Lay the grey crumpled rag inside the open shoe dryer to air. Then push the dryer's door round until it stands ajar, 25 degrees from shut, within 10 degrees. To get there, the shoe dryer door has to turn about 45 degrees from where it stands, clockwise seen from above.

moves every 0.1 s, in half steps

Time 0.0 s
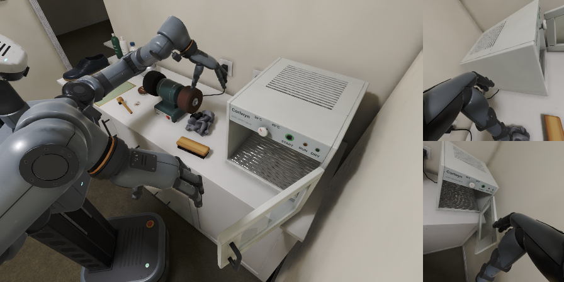C547 R471595307499600500599501513096t517487622i529606624m506607625r482607621e395581240 L490612429500600500401500487096t517513622i529394623m506393625r482393621e408612477

hold
R500496500 L500496500
R500486500e500486500 L500486500e500486500
R500472500e501472498 L500472500e500470500
R498458499e500460500 L498458499e500460500
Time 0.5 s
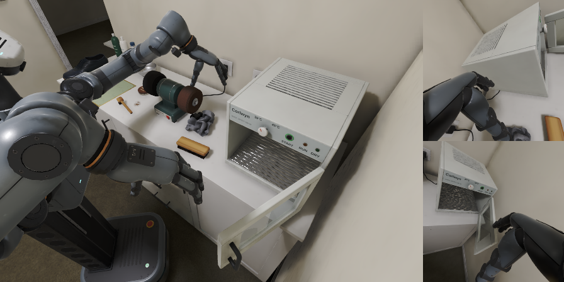C547 R471590307499600500599501513096t517487622i529606624m506607625r482607621e394577240 L490607429500600500401500487096t517513622i529394623m506393625r482393621e408609477

R497450501e497452503 L498450499e503456499
R499450502e497452503 L500450500e503456499
R500458500e499458502 L500458500e500458500
R501462498e500462500 L500462500e500462500
R500460500e500460500 L500460500e500462500
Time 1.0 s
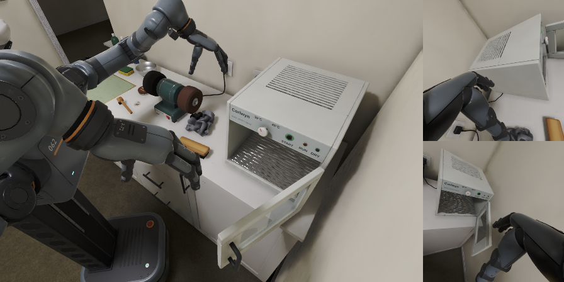C547 R471578307499600500599501513096t517487622i529606624m506607625r482607621e394565241 L490594429500600500401500487096t517513622i529394623m506393625r482393621e408597477

R500460500e500460500 L500460500e500460500
R500462500e500462500 L500462500e500462500
R500462500e500462500 L500462500e500462500
R500462500e501462498 L500464500e499462502
R500462500e501460498 L500462500e497460501
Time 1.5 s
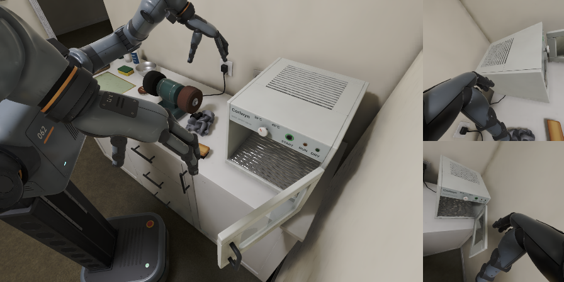C547 R471567307499600500599501513096t517487622i529606624m506607625r482607621e394554241 L490584429500600500401500487096t517513622i529394623m506393625r482393621e408586477

R500466500e503464497 L500464500e497460501
R500474500e504474495 L500474500e495468502
R500488500 L500488500
L500498500
R500500500
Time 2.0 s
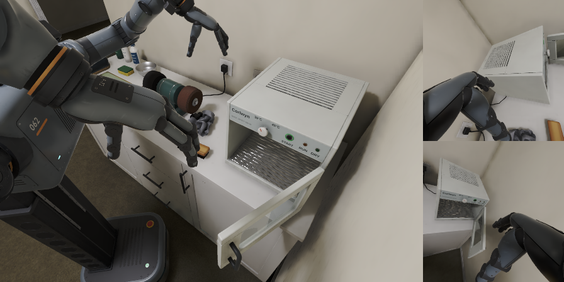C547 R471563307499600500599501513096t517487622i529606624m506607625r482607621e395548240 L490580429500600500401500487096t517513622i529394623m506393625r482393621e408580477

hold
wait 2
Lt500503499i500496498m500499499
Lt500510495i501489494m500492496r500496498
Lt500517491i502480488m500488493r499492495
Lt500520486i502479485m500480486r498483489
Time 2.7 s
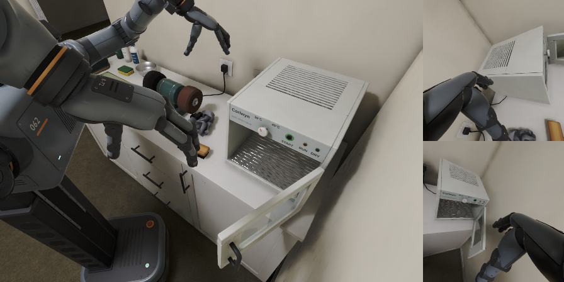C547 R471563307499600500599501513096t517487622i529606624m506607625r482607621e395548240 L490579429500600500401500487096t517525616i530383618m506384620r481388618e408580477

Lt500515488i502484487m500486489r498481486
Li501492491
Lm500494495r499491492
hold
L499502502i500499499
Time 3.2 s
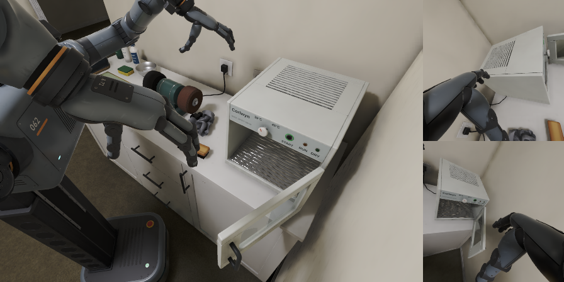C547 R471563307499600500599501513096t517487622i529606624m506607625r482607621e395548240 L490579429500600500401500487096t517536607i532370607m506370608r479369604e408580477

L498518506502494501500
L496542511502486501500
L494568517504476501500
L494586523506470500500
L493596525506468500500
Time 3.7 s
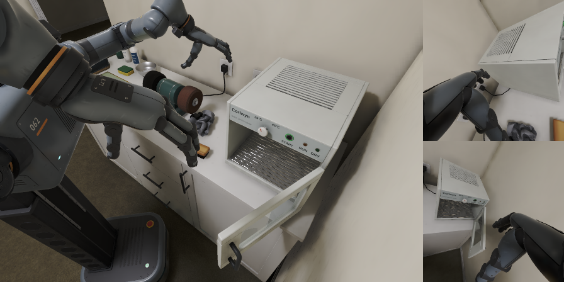C547 R471563307499600500599501513096t517487622i529606624m506607625r482607621e395548240 L489596434499600504405500468096t517536607i532370606m506369608r479369603e404584479

L492600527506466500500
L492600527506466502500
L491600524506468502500
L491600524506468500500
L492600527506466500500e498530495
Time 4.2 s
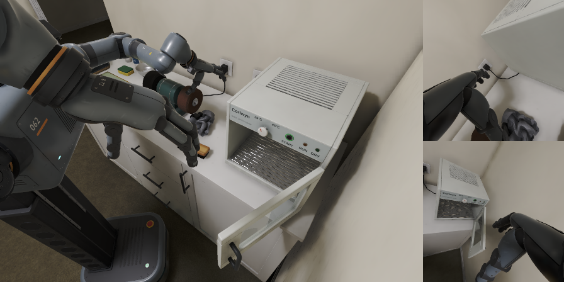C547 R471563307499600500599501513096t517487622i529606624m506607625r482607621e395548240 L487621440497600508418502442096t517536607i532370606m506369608r479369603e399593480

L492600527506466502500
L493600525506466500500
L493600525506468500500
L493596525506468502500
L493580521506472502500
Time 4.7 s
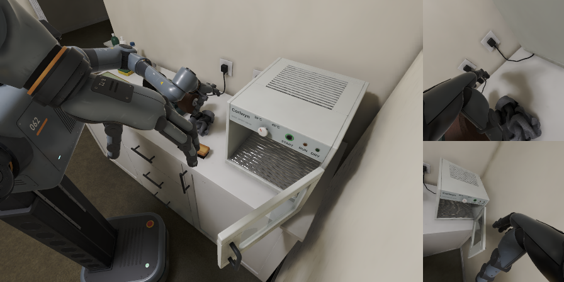C547 R471563307499600500599501513096t517487622i529606624m506607625r482607621e395548240 L485651448492599512443505418096t517536607i532370606m506369608r479369603e400604477

L495562515504480499500
L497534509503490499500e504508495
L499510504
hold
hold
hold
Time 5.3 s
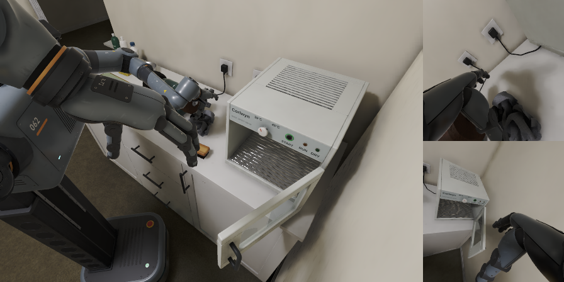C547 R471563307499600500599501513096t517487622i529606624m506607625r482607621e395548240 L485657450492599513449507414096t517536607i532370606m506369608r479369603e401607475

L505522498
L510546497
L509560499500502500500
L504564499
L500564500
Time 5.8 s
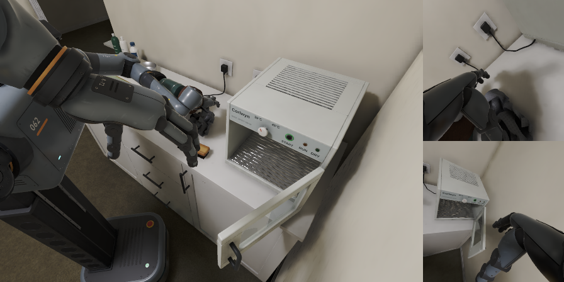C547 R471563307499600500599501513096t517487622i529606624m506607625r482607621e395548240 L486669449492599513448507415096t517536607i532370606m506369608r479369603e402612472

L497560501
L500548500e503512491
L500534500
L500516500500500500500
hold
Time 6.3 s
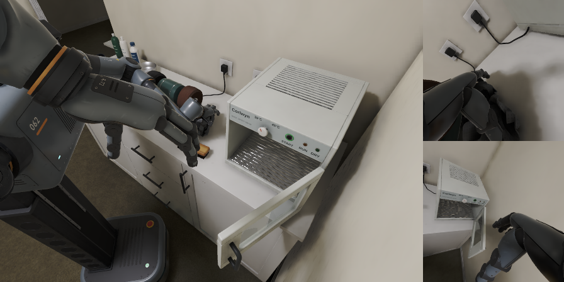C547 R471563307499600500599501513096t517487622i529606624m506607625r482607621e395548240 L486680450492599513448507415096t517536607i532370606m506369608r479369603e402616470

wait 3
Lt500501500i500501501
Lt500496504i499506506m500503503r500502502
Lt500489509i498513511m500511509r501506506
Lt500481513i498519514m500514512r502515513
Lt500482511i498518512m500516512r502518514
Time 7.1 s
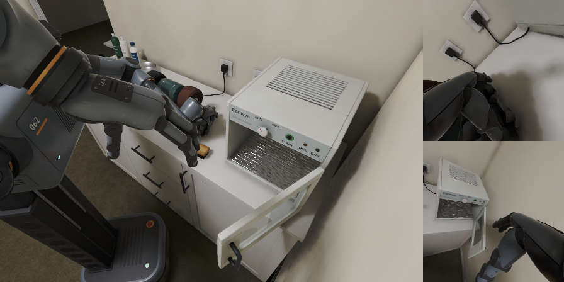C547 R471563307499600500599501513096t517487622i529606624m506607625r482607621e395548240 L486680450492599513448507415096t517527615i530383618m506376616r480375611e402616470

Lr502515510
Lt500484507i499510505m500512506r501513507
Lt499481508i499510504m500513505r501512506
Lt499478509i499510504m500515506r501512505
L498510495499502502500t499484507i499511504m500511504r501512505
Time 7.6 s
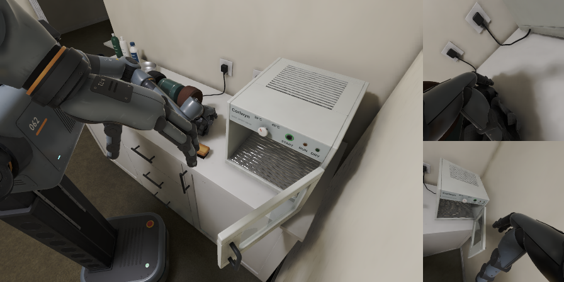C547 R471563307499600500599501513096t517487622i529606624m506607625r482607621e395548240 L487679450492599514448508415096t517526616i529390622m506385623r481385617e402615470

L499510491499506502500t500486506i499509503m500509503r501509504
L502510488497512503500
L505510485497518503500m500506501
L509508482497522503500i499510502
L511508481497524503500i499510502
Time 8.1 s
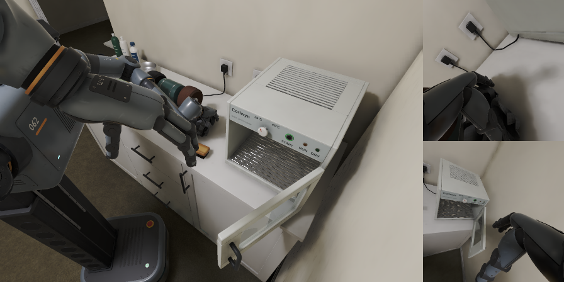C547 R471563307499600500599501513096t517487622i529606624m506607625r482607621e395548240 L488679447493599515437507423096t517525616i529396624m506389623r482389619e402615471

L511508481497526503500
L511506481499526504500i499509501
L511504483499526504500t500488505
L510504484497526503500i499509501
L507504486497524503500i499509501
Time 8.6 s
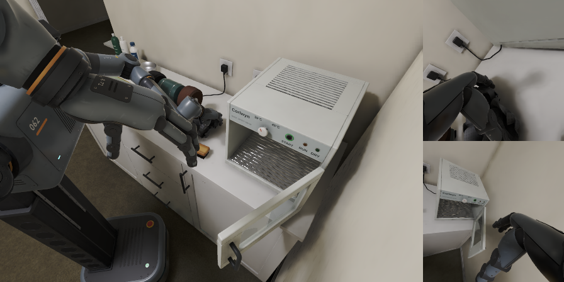C547 R471563307499600500599501513096t517487622i529606624m506607625r482607621e395548240 L491679443494599515420505440096t517523617i528401624m506391624r482390620e401613472

L507502488499524504500i499509501
L507502488499526502500i499509501e499484508
L506502489499526502500i499509501
L505502491499526502500i499509501
L505500493499524502500i499509501
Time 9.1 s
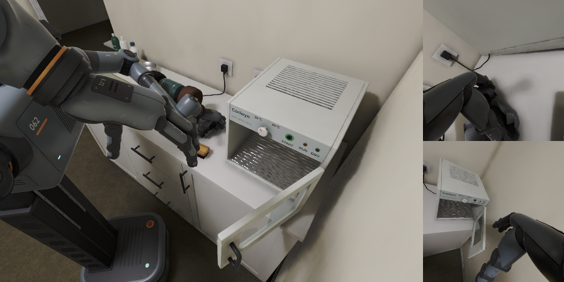C547 R471563307499600500599501513096t517487622i529606624m506607625r482607621e395548240 L493679440496599516408502461096t517521619i528405624m506392624r482391620e400609474

L503500492499524502500i499509501
L502500494499524502500i499509501
L504500495499524502500
L504498495500524500500i499508501
L504498495500524500500i499508501
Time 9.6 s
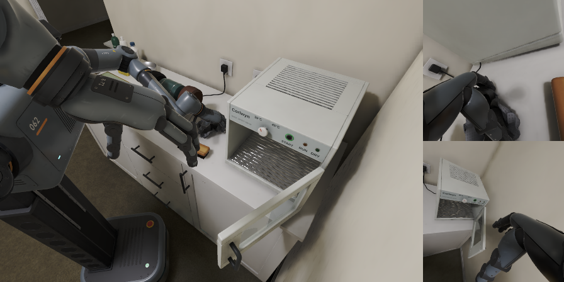C547 R471563307499600500599501513096t517487622i529606624m506607625r482607621e395548240 L494679438498599516402500483096t517519619i528409624m506393624r482391620e399606476

L504500495499524502500
L504500495497524501500
L504498495497524501500
L504498495499524502500t500489504i500503501m500502501r500502501
L504498495500524500500t500488504i500504500m500503501
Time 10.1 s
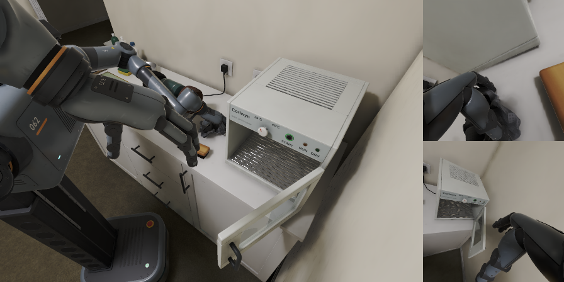C547 R471563307499600500599501513096t517487622i529606624m506607625r482607621e395548240 L495678436499599515400498506096t517517620i527412625m506394625r482392621e398603478

L504498495500524500500r500502501
L504498495499524502500
L506498496499524502500e508480503
L506498496499524502500
L504500495499522502500t499491503
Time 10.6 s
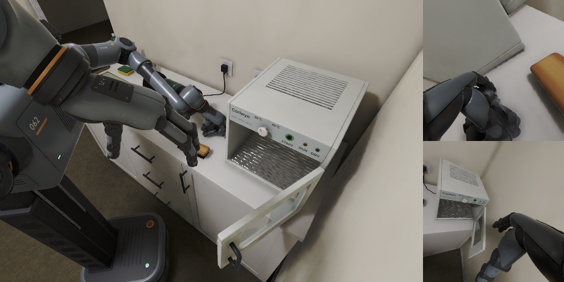C547 R471563307499600500599501513096t517487622i529606624m506607625r482607621e395548240 L496678435501599515404497527095t518515621i527412625m506395625r482392621e400599479

L501500496498516499500
L501498498498510499500
hold
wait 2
Lt500494502i500501500
Lt500501500i501488498m500496498r500500499
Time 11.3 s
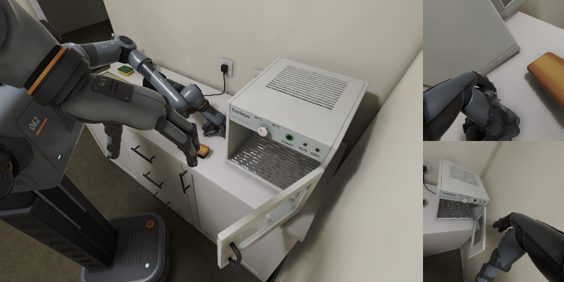C547 R471563307499600500599501513096t517487622i529606624m506607625r482607621e395548240 L496678435502599514406497535093t517513622i527412625m506395625r482392621e400597479

Lt500511495i503474492m500487492r499492496
Lt500520488i504463484m500483489r499487492
Lt500522486i503472487m500482488r498481486
Lt500515489m500488492r499486489
Li501492494m500492494r499492493
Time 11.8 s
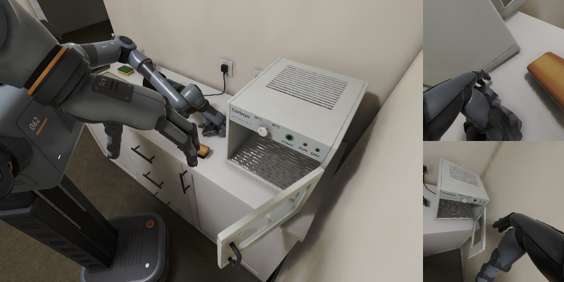C547 R471563307499600500599501513096t517487622i529606624m506607625r482607621e395548240 L496678435502599514406497535096t517535609i531375610m506375612r480375609e400597479

L500500500t500502497m500494495r499495495
hold
hold
L500474500
L500444500
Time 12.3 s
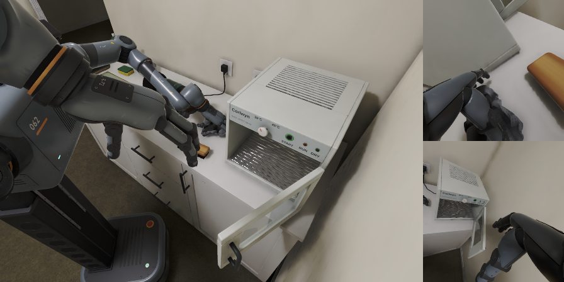C547 R471563307499600500599501513096t517487622i529606624m506607625r482607621e395548240 L497676435502599514406497535096t517536607i532370606m506369607r480370604e400596479

L500424500500496500500
L500422500500490500500
L501440503498482499500
L505464504496472499500
L504484506496466499500e505502498
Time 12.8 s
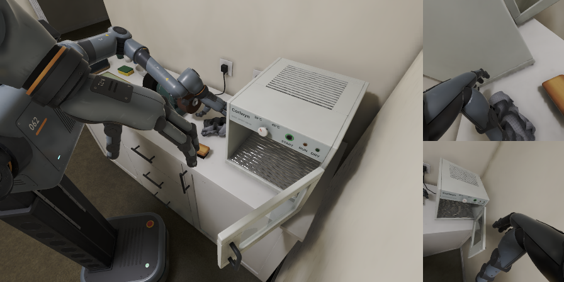C547 R471563307499600500599501513096t517487622i529606624m506607625r482607621e395548240 L497659435501599513402498521096t517536607i532370606m506369607r480370604e398589481

L504496506498466499500e508506496
L504500506498466499500
L504500506496466499500
L504500506497466497500
L504500506499466497500
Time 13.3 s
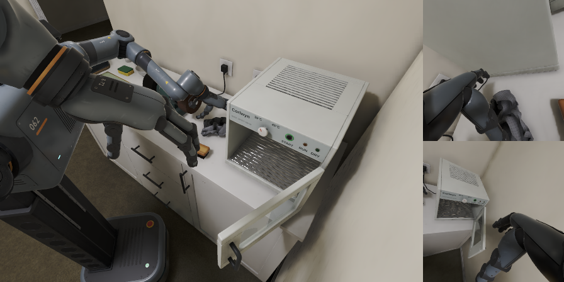C547 R471563307499600500599501513096t517487622i529606624m506607625r482607621e395548240 L498658437498599510400499492096t517536607i532370606m506369607r480370604e400592480

L504500506498466499500
L504500506498466499500
L504500506499464497500
L504500506497466497500
L504500506496466499500e519508490
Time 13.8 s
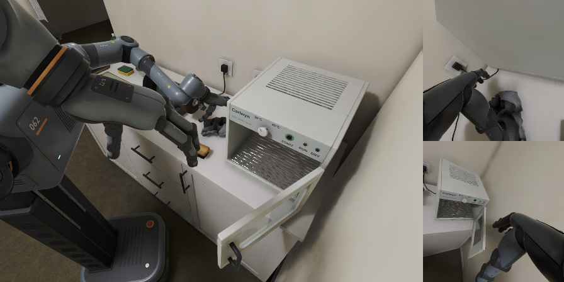C547 R471563307499600500599501513096t517487622i529606624m506607625r482607621e395548240 L499658438498600507410501456096t517536607i532370606m506369607r480370604e404597477

L504500506498466499500
L504500506499466497500
L504500506499466497500
L504500506496466499500
L504500506496466499500
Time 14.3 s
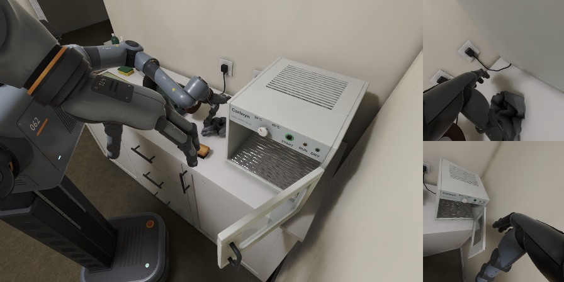C547 R471563307499600500599501513096t517487622i529606624m506607625r482607621e395548240 L501658440498600503430500429096t517536607i532370606m506369607r480370604e409600473

L502500505498466499500
L502500505498466499500
L504500506499466497500e519508483
L504500506497468497500
L503498503498474499500
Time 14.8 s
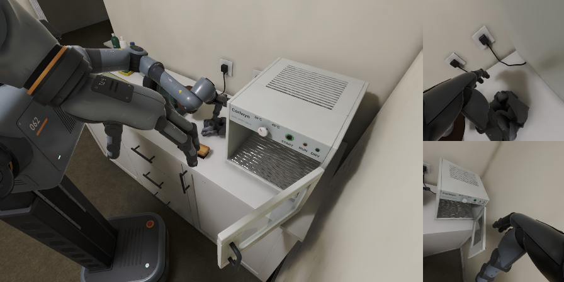C547 R471563307499600500599501513096t517487622i529606624m506607625r482607621e395548240 L502658441499600499457499410096t517536607i532370606m506369607r480370604e414603469

L503500503498480499500
L501500503498488499500
L499500502500496500500
hold
hold
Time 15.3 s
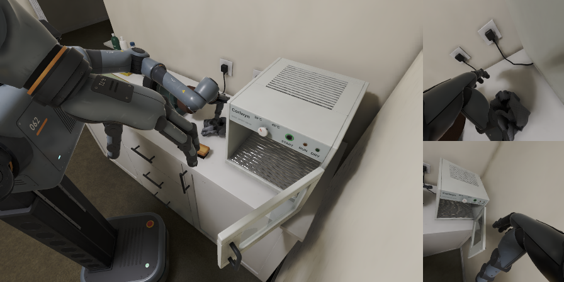C547 R471563307499600500599501513096t517487622i529606624m506607625r482607621e395548240 L502658442500600499466499406096t517536607i532370606m506369607r480370604e416604467

L499524502
L499550504
L499564504e498518493
L499566504
L499564502
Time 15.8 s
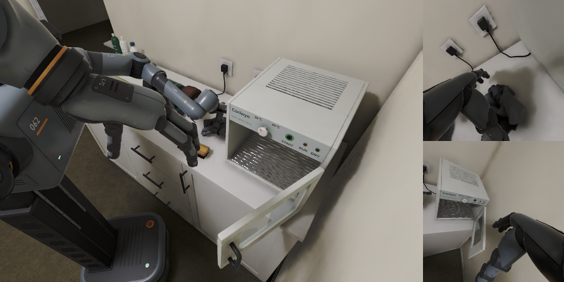C547 R471563307499600500599501513096t517487622i529606624m506607625r482607621e395548240 L502671443499600499466498406096t517536607i532370606m506369607r480370604e415608465

L498560499
L500548500
L499534502
L500518500
hold
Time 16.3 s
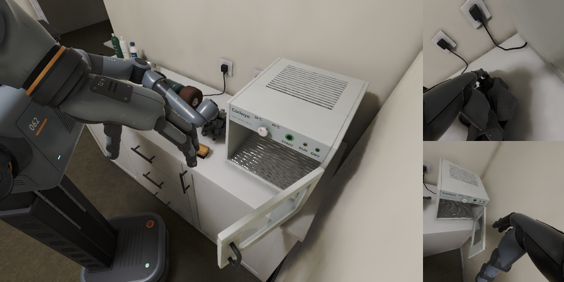C547 R471563306499600500599501513096t517487622i529606624m506607625r482607621e395548240 L502682442500600498466498406096t517537606i532370606m506368607r480370604e415613463

hold
Lt499500500
hold
Lt500498503i500503504m500502502
Lt500492507i499508508m500507506r500503504
Lt499486511i498520515m500513511r501509509
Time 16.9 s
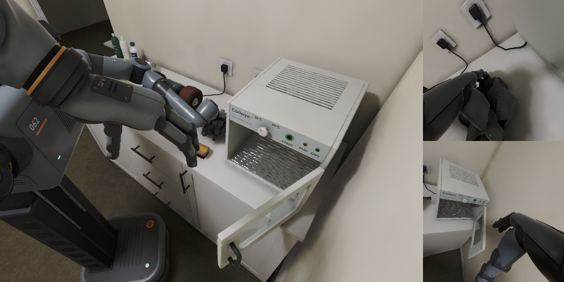C547 R471563306499600500599501513096t517487622i529606624m506607625r482607621e395548240 L502682443500600498466498406096t517536608i532371608m506370609r480370604e415613462

Lt499483511i497523515m500518512r502519515
Lt500481511m500521512r502516511
Lt500483508i498520511m500517509r501510507
Lt500481509i498520511m500516508r501507504
Lt500479509i498522511m500515506r501506503
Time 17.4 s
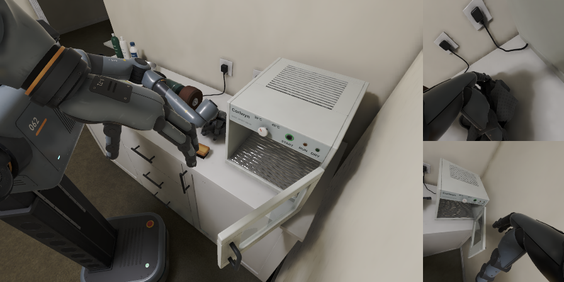C547 R471563306499600500599501513096t517487622i529606624m506607625r482607621e395548240 L502681443501600500466501406096t517528615i531378615m506384621r481386618e415613462

Lt500476509i497527511r501509504
Lt500471510i497529511
L498510499t500466509i497531510m500512502r500507502
Lt500465508i498529508m500511501
Lt502466508i498526507
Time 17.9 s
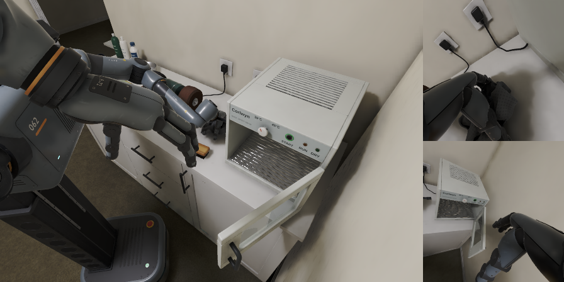C547 R471563306499600500599501513096t517487622i529606624m506607625r482607621e395548240 L502682443501600500466500406096t516516620i530389621m506393625r482395622e415613462

Li498524506m500509501r500504501
Li499522506r500502500
hold
L498506499i499521505m499508501r500501500
L498496499
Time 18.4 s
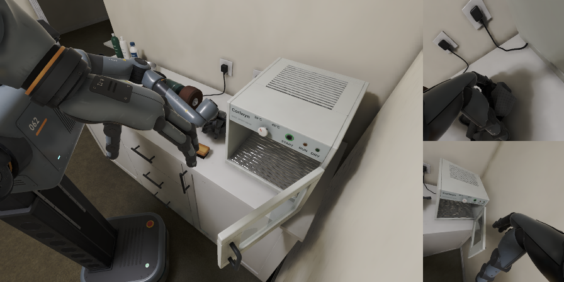C547 R471563306499600500599501513096t517487622i529606624m506607625r482607621e395548240 L502682443500600500466500406095t516507623i529395623m506397625r483399622e415613463

L498480499497502501500
L500458500501506498500e498476516
L501442498505510498500i500516503m499504501r500501500
L499436497507514498500i500515503m499504501
L499438497508520496500t502479502i500517502m499509500
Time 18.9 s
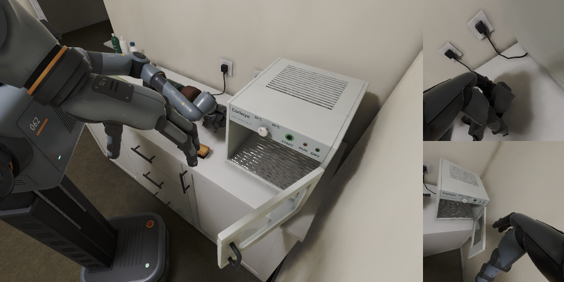C547 R471563307499600500599501513096t517487622i529606624m506607625r482607621e395548240 L502670443501600502459502409083t517500625i528400625m506401626r483400622e414608467

L499444497510524495500i500518501m499508499r500501500
L498450499510522495500i500518501m499508499
L498458499508520496500t501483501i500517501m499506500r500501500
L498468499508516496500i500516501m499506500r500501500
L500482500t500484501i500516501m499505500
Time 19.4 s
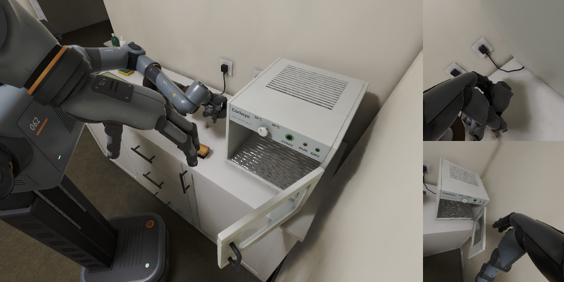C547 R471563307499600500599501513096t517487622i529606624m506607625r482607621e395548240 L502657443507599510442512419074t517495626i528403625m506405625r483401622e411602472

Li500516501m499505500r500501500
Lt501484500i500518501m499507500r500501500
Li500518500m499507500
L498500495500502500500t502484499i500518500m499506500r500501500
L485498471501504498500i500517500m498505500r500501500e502494501
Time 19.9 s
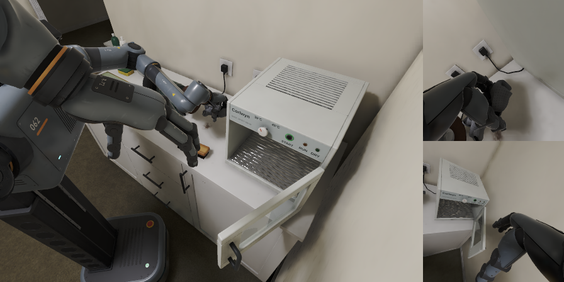C547 R471563307499600500599501513096t517487622i529606624m506607625r482607621e395548240 L502657442507599510441513420069t515493625i528406624m506409626r483402622e411602472

L470494447504506495500t502482498i500518500m498506500e503502497
L461490424506508494500t502481498i500518500m498506500r500501500e508514490
L453490407508510494500i500519500m498506500r500501500e515520482
L450488401509510493500t503479498i500519500m498507500e521522476
L450490401507510492500t503478498i500520500m498507500r500501500e525524471
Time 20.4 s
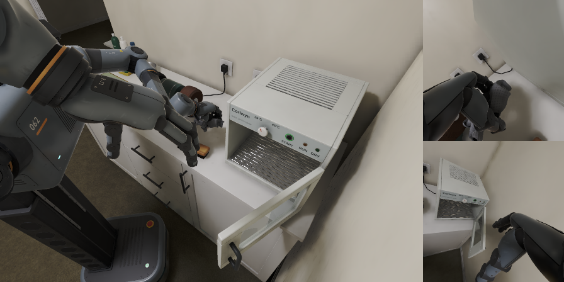C547 R471563307499600500599501513096t517487622i529606624m506607625r482607621e395548240 L491654421515598515436521426067t515493624i528408624m506411626r483403622e413605469

L455490401506510494500i500520499m498506499r500501500e531528462
L459490402508510494500i500519499m498506499e536528453
L465494407506510494500i500519499m498505499r500502500e540522448
L475496410505510493500t504477498i500518499m498504500e563470450
L483496411506508494500i500518499m498504500e591412437
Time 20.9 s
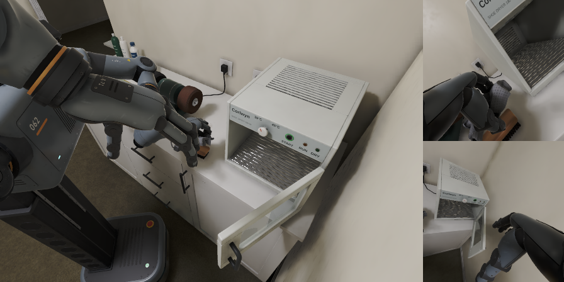C547 R471563307499600500599501513096t517487622i529606624m506607625r482607621e395548240 L480652395523595519431530434065t515493624i528410624m506413625r483405622e425607456

L490496405508508494500i500518499m498504500r500502500e596396411
L500500398509510493500i501518499m498504500e578420394
L514502397507510492500i501518500m498504500e554458390
L531502403506510494500i501518500m498504500r500502500e533488401
L551504416506510496500i501518500m498504500e520498414
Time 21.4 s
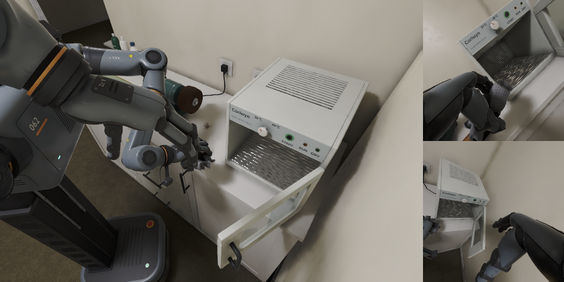C547 R471563306499600500599501513096t517487622i529606624m506607625r482607621e395548240 L482652368532591525429541443064t515492624i528410624m506413626r483407622e443591428

L570508434504510495500i501518499m498504500e512502426
L583508451504508495500i501518499m498504500r500502500e506500443
L590508469501506496500t503478498i501518500m498504500e504498455
L593508483501504496500i501518500m498504500e501500462
L593508495501504496500i501518500m498504500r500502499e498504470
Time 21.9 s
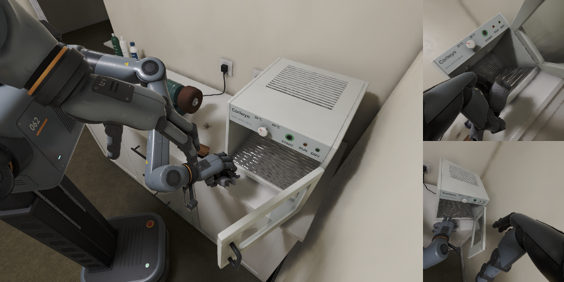C547 R471563307499600500599501513096t517487622i529606624m506607625r482607621e395548240 L504655355537589527427546449064t515492624i528410624m506413626r484410622e445591411

L591508512501504498500t503476497i501520499m498506499e498504482
L585508529i501520499m498506499r500502500e497504497
L577506545i501520499m498506499r500504500e500502506
L570506555501502498500i501520499m498506500e498502516
L566506560t504476497i501520499m498505500e500504517
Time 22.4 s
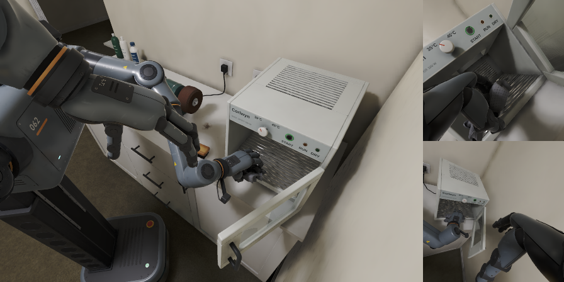C547 R471563307499600500599501513096t517487622i529606624m506607625r482607621e395548240 L527657362539588527427547451064t514492624i527410624m506413626r484414621e445592409

L561508562i501520499m498505500r500504500e498506518
L561506562i501520499m498505499e496508516
L561504560i501520499m498505499r500504500e498510506
L560506558t504476497i501520499m498506499e496514499
L557510554i501520498m498505499e492520493
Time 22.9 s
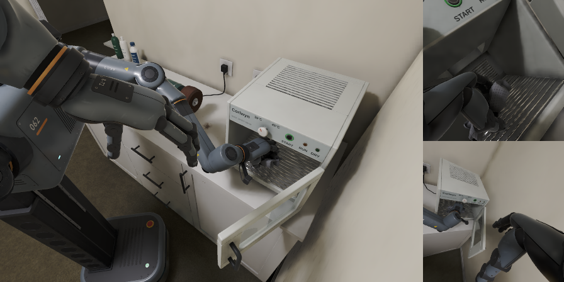C547 R471563307499600500599501513096t517487622i529606624m506607625r482607621e395548240 L542658376539588527427547451063t515492624i527411624m506414625r484417621e444594410

L549516547i501520499m498505500e492528480
L540520538t504476497i501520499m498505500
L530520530i501519499m498505500
L517516519i500519499m498505500r499502500
L506508508i500519499m498505499r499502500
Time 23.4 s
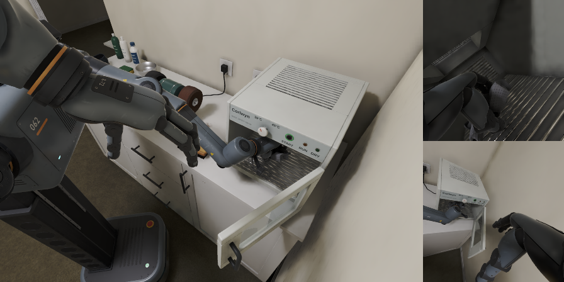C547 R471563307499600500599501513096t517487622i529606624m506607625r482607621e395548240 L554663387539588527427547451063t516492623i527411624m506415626r484418621e441602403

Li500519499m498504499r499502500
Li500519499m498504499r499502501
Li500519499m498504500r499502501
L500502500t504478498i500514499m499504499r499502500
Lt503490501i502502499m498497499r499499500
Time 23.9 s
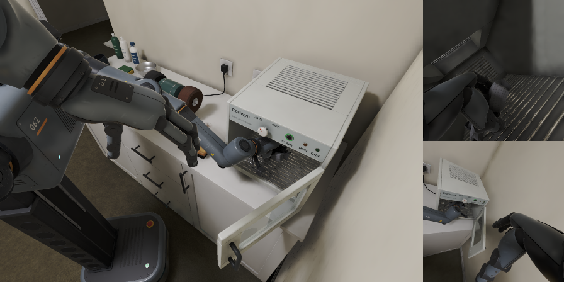C547 R471563307499600500599501513096t517487622i529606624m506607625r482607621e395548240 L555663387539588527427547451063t516492623i527411624m506415625r484419622e441603402

Lt502511501i503483495m498484497r498491499
Lt500534491i504470489m499466489r497470493
Lt500541485i503468487m500464487r496460487
Lt500533483i503477489m500470485r496463484
Lt500517488i502487492r498477487
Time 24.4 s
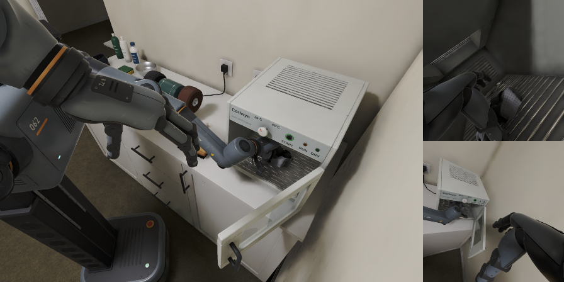C547 R471563307499600500599501513096t517487622i529606624m506607625r482607621e395548240 L554663387539588527427547451096t517528615i531377611m506377613r481380611e441603402

Li501493495r499490494
Lt500504496r500496497
Lt500502498
L490494492
L474484478
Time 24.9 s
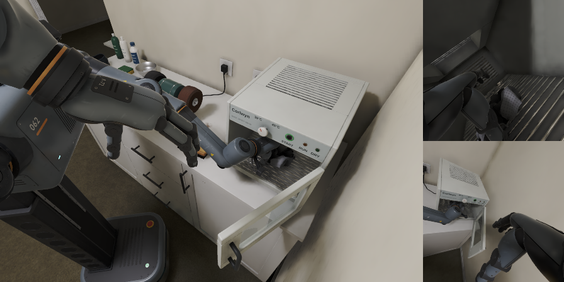C547 R471563307499600500599501513096t517487622i529606624m506607625r482607621e395548240 L554663386539588527427547451096t517537606i532370607m506369607r480370604e441602404

R504510495 L455478460
R514528486 L437480445e510458538
R527548472 L425486437e508466524
R540566459500498500500 L423490432499500502500e505476510
R550578456 L421492429e502486501
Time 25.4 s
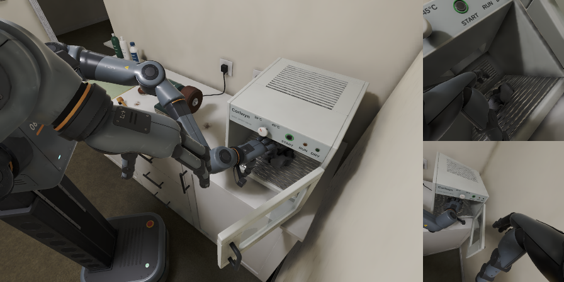C547 R477573301499600500599501513096t517487622i529606623m506607625r482607621e399559236 L536658372540588526427548451096t517537606i532370606m506369607r480370604e444593412

R555580460 L420492433e503492491
R560574468 L418492439e501494490
R566568477499498497500 L414490444e500496489
R567556484e517494506 L414488456499498504500e499496496
R567544490e542520509 L420488475e501494509
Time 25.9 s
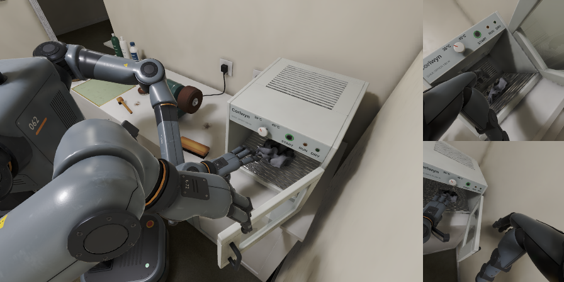C547 R494593292499600500599501515096t517487622i529606623m506607625r482607621e403566235 L513655357539588526427547450096t517537606i532370606m506369607r480370604e445591411

R569536497 L425486490499498504500e501494520
R575534504 L422482510498496506500e500494536
R583534511501498498500 L414480533497494508500e497490554
R588532517 L415478552495494509500
R589532517 L421476565495494509500e491480573
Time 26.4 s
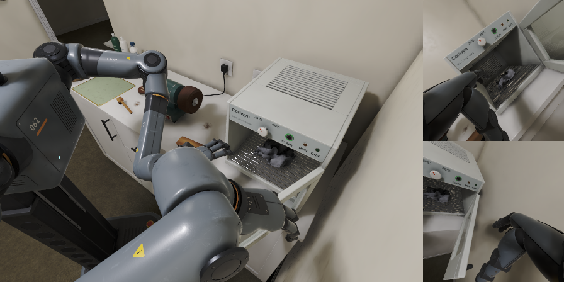C547 R513603293499600501599501516096t517487622i529606623m506607625r482607621e422581241 L493650360535590524426543448096t517537606i532370606m506369607r480370604e445588423

R579540516499500497500 L426476571495494509500e490452569
R566550511499498497500e525516520 L428476570497492509500e490426556
R544560507e520526520 L428476570497492509500e483416547
R521564501e507536511 L429476568497494509500e477420547
R506560500 L439480559497494508500e475448551
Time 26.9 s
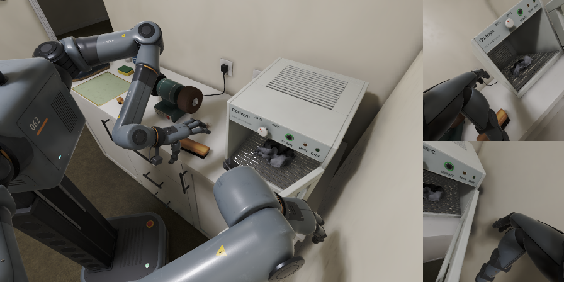C547 R530619296499600500599501517096t517487622i529606623m506607625r482607621e432589249 L471643381527594521427534441096t517537606i532370606m506369607r480370604e441570440

R502546501 L451486546498494506500e478478543
R499528502 L470494530e486490527
R499510502
L500500500501500503500
hold
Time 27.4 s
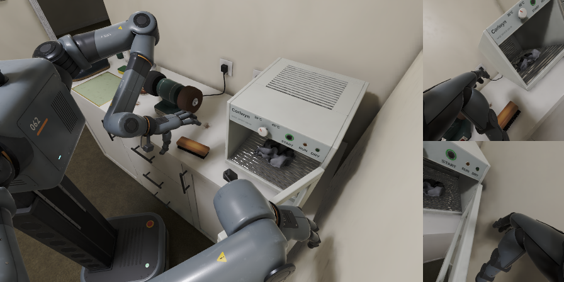C547 R530626296500600500599500517096t517487622i529606623m506607625r482607621e431592248 L464641388524595520427531439096t517537606i532370606m506369607r480370604e437567446

hold
hold
hold
hold
hold
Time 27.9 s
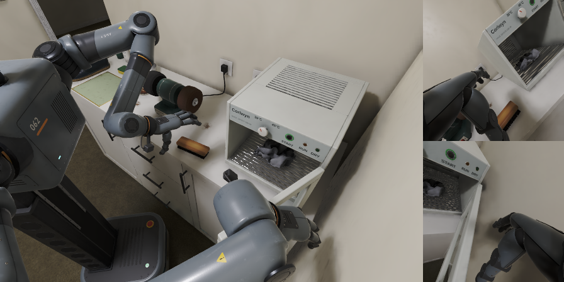C547 R530626296500600500599500517096t517487622i529606623m506607625r482607621e431592248 L465640388524595520427531439096t517537606i532370606m506369607r480370604e437567446

R488498515500502500500
R478498532500504500500
R470500542500510500500
R465500549500516500500
R467500552500520500500
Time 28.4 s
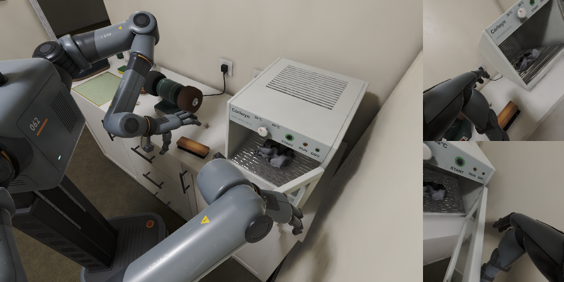C547 R524625306500600500600500507096t517487622i529606623m506607625r482607621e431591248 L464640388524595520427531439096t517537606i532370606m506369607r480370604e437567446

R470500553500524500500
R472500554500524500500
R474500554500524500500
R480500555502524501500
R482500555502524501500
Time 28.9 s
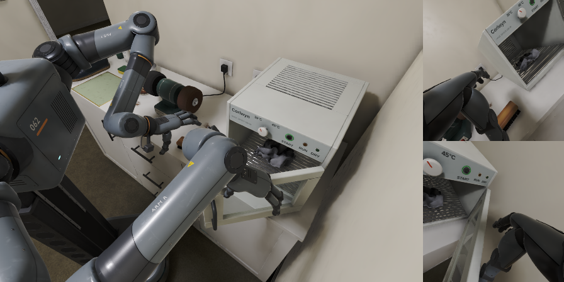C547 R517625321500600501599500483096t517487622i529606623m506607625r482607621e437591254 L464640388524595520427531439096t517537606i532370606m506369607r480370604e437567446

R485498558500524500500
R490500558500524500500
R495500556500524500500
R496500554500522500500
R498500546500518500500
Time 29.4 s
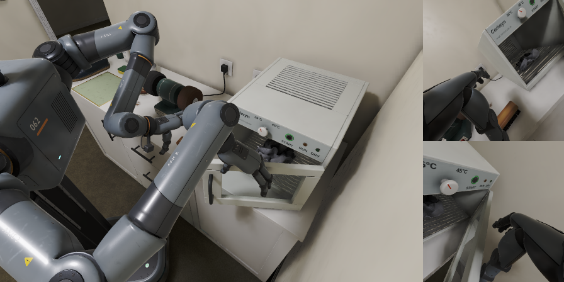C547 R515625337500600500592500462096t517487622i529606623m506607625r482607621e448592267 L465641388524595520427531439096t517537606i532370606m506369607r480370604e437567446

R500500536500516500500e523488538
R501498526500512500500e518478528
R500498517500508500500e512482519
R499500510e507490511
Re501498503
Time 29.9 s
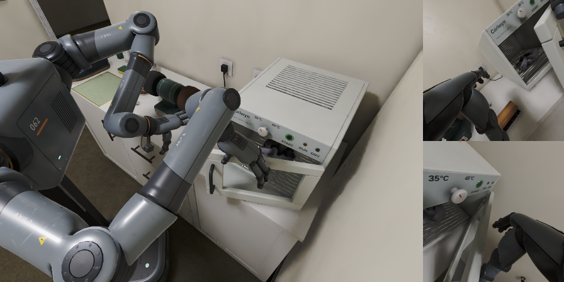C547 R515625342500600500589500454096t517487622i529606623m506607625r482607621e452589274 L465641388524595520427531439096t517537606i532370606m506369607r480370604e437567446

hold
hold
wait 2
R501500498
R501502498
hold
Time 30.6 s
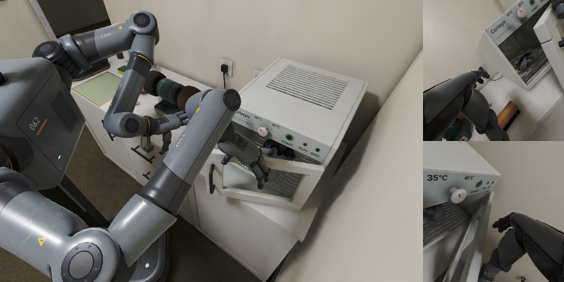C547 R516626342500600500589500454096t517487622i529606623m506607625r482607621e452589274 L465641388524595520427531439096t517537606i532370606m506369607r480370604e437567446

R500500500
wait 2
R496492482
R491482459
R491472442
R494462434
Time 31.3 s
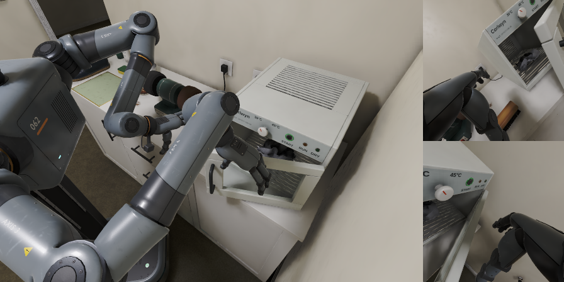C547 R514622334500600500589500454096t517487622i529606623m506607625r482607621e449587267 L465641388524595520427531439096t517537606i532370606m506369607r480370604e437567446

R500452428
R503446427
R505446432
R505450440
R505460451
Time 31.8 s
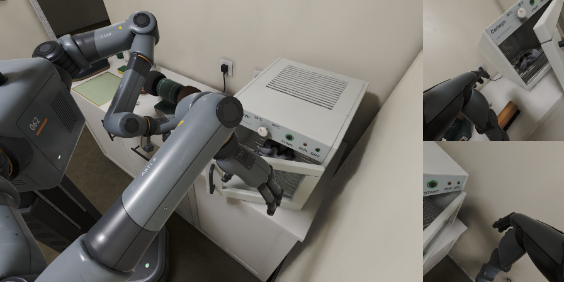C547 R515608315500600500589500455096t517487622i529606623m506607625r482607621e440579256 L465640388524595520427531439096t517537606i532370606m506369607r480370604e437567446

R504470465e490494486
R502484482
hold
hold
hold
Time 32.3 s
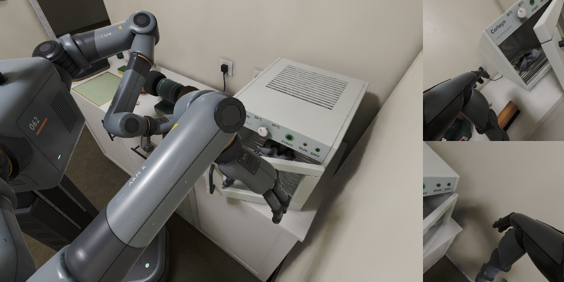C547 R515604310500600500589500455096t517487622i529606623m506607625r482607621e438579254 L465641388524595520427531439096t517537606i532370606m506369607r480370604e437567446

hold
hold
hold
hold
hold
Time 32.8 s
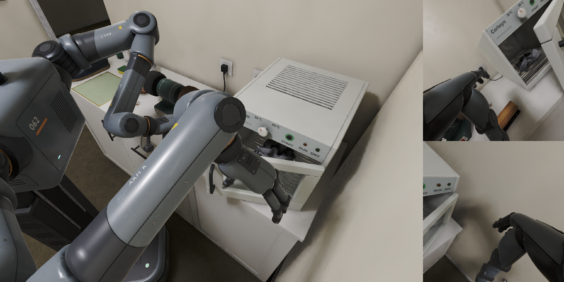C547 R515604310500600500589500455096t517487622i529606623m506607625r482607621e438579254 L465640388524595520427531439096t517537606i532370606m506369607r480370604e437567446

hold
hold
hold
hold
hold
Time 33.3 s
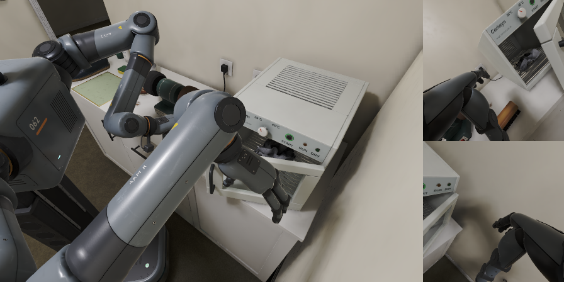C547 R515604311500600500589500455096t517487622i529606623m506607625r482607621e438579254 L465641388524595520427531439096t517537606i532370606m506369607r480370604e437567446

done
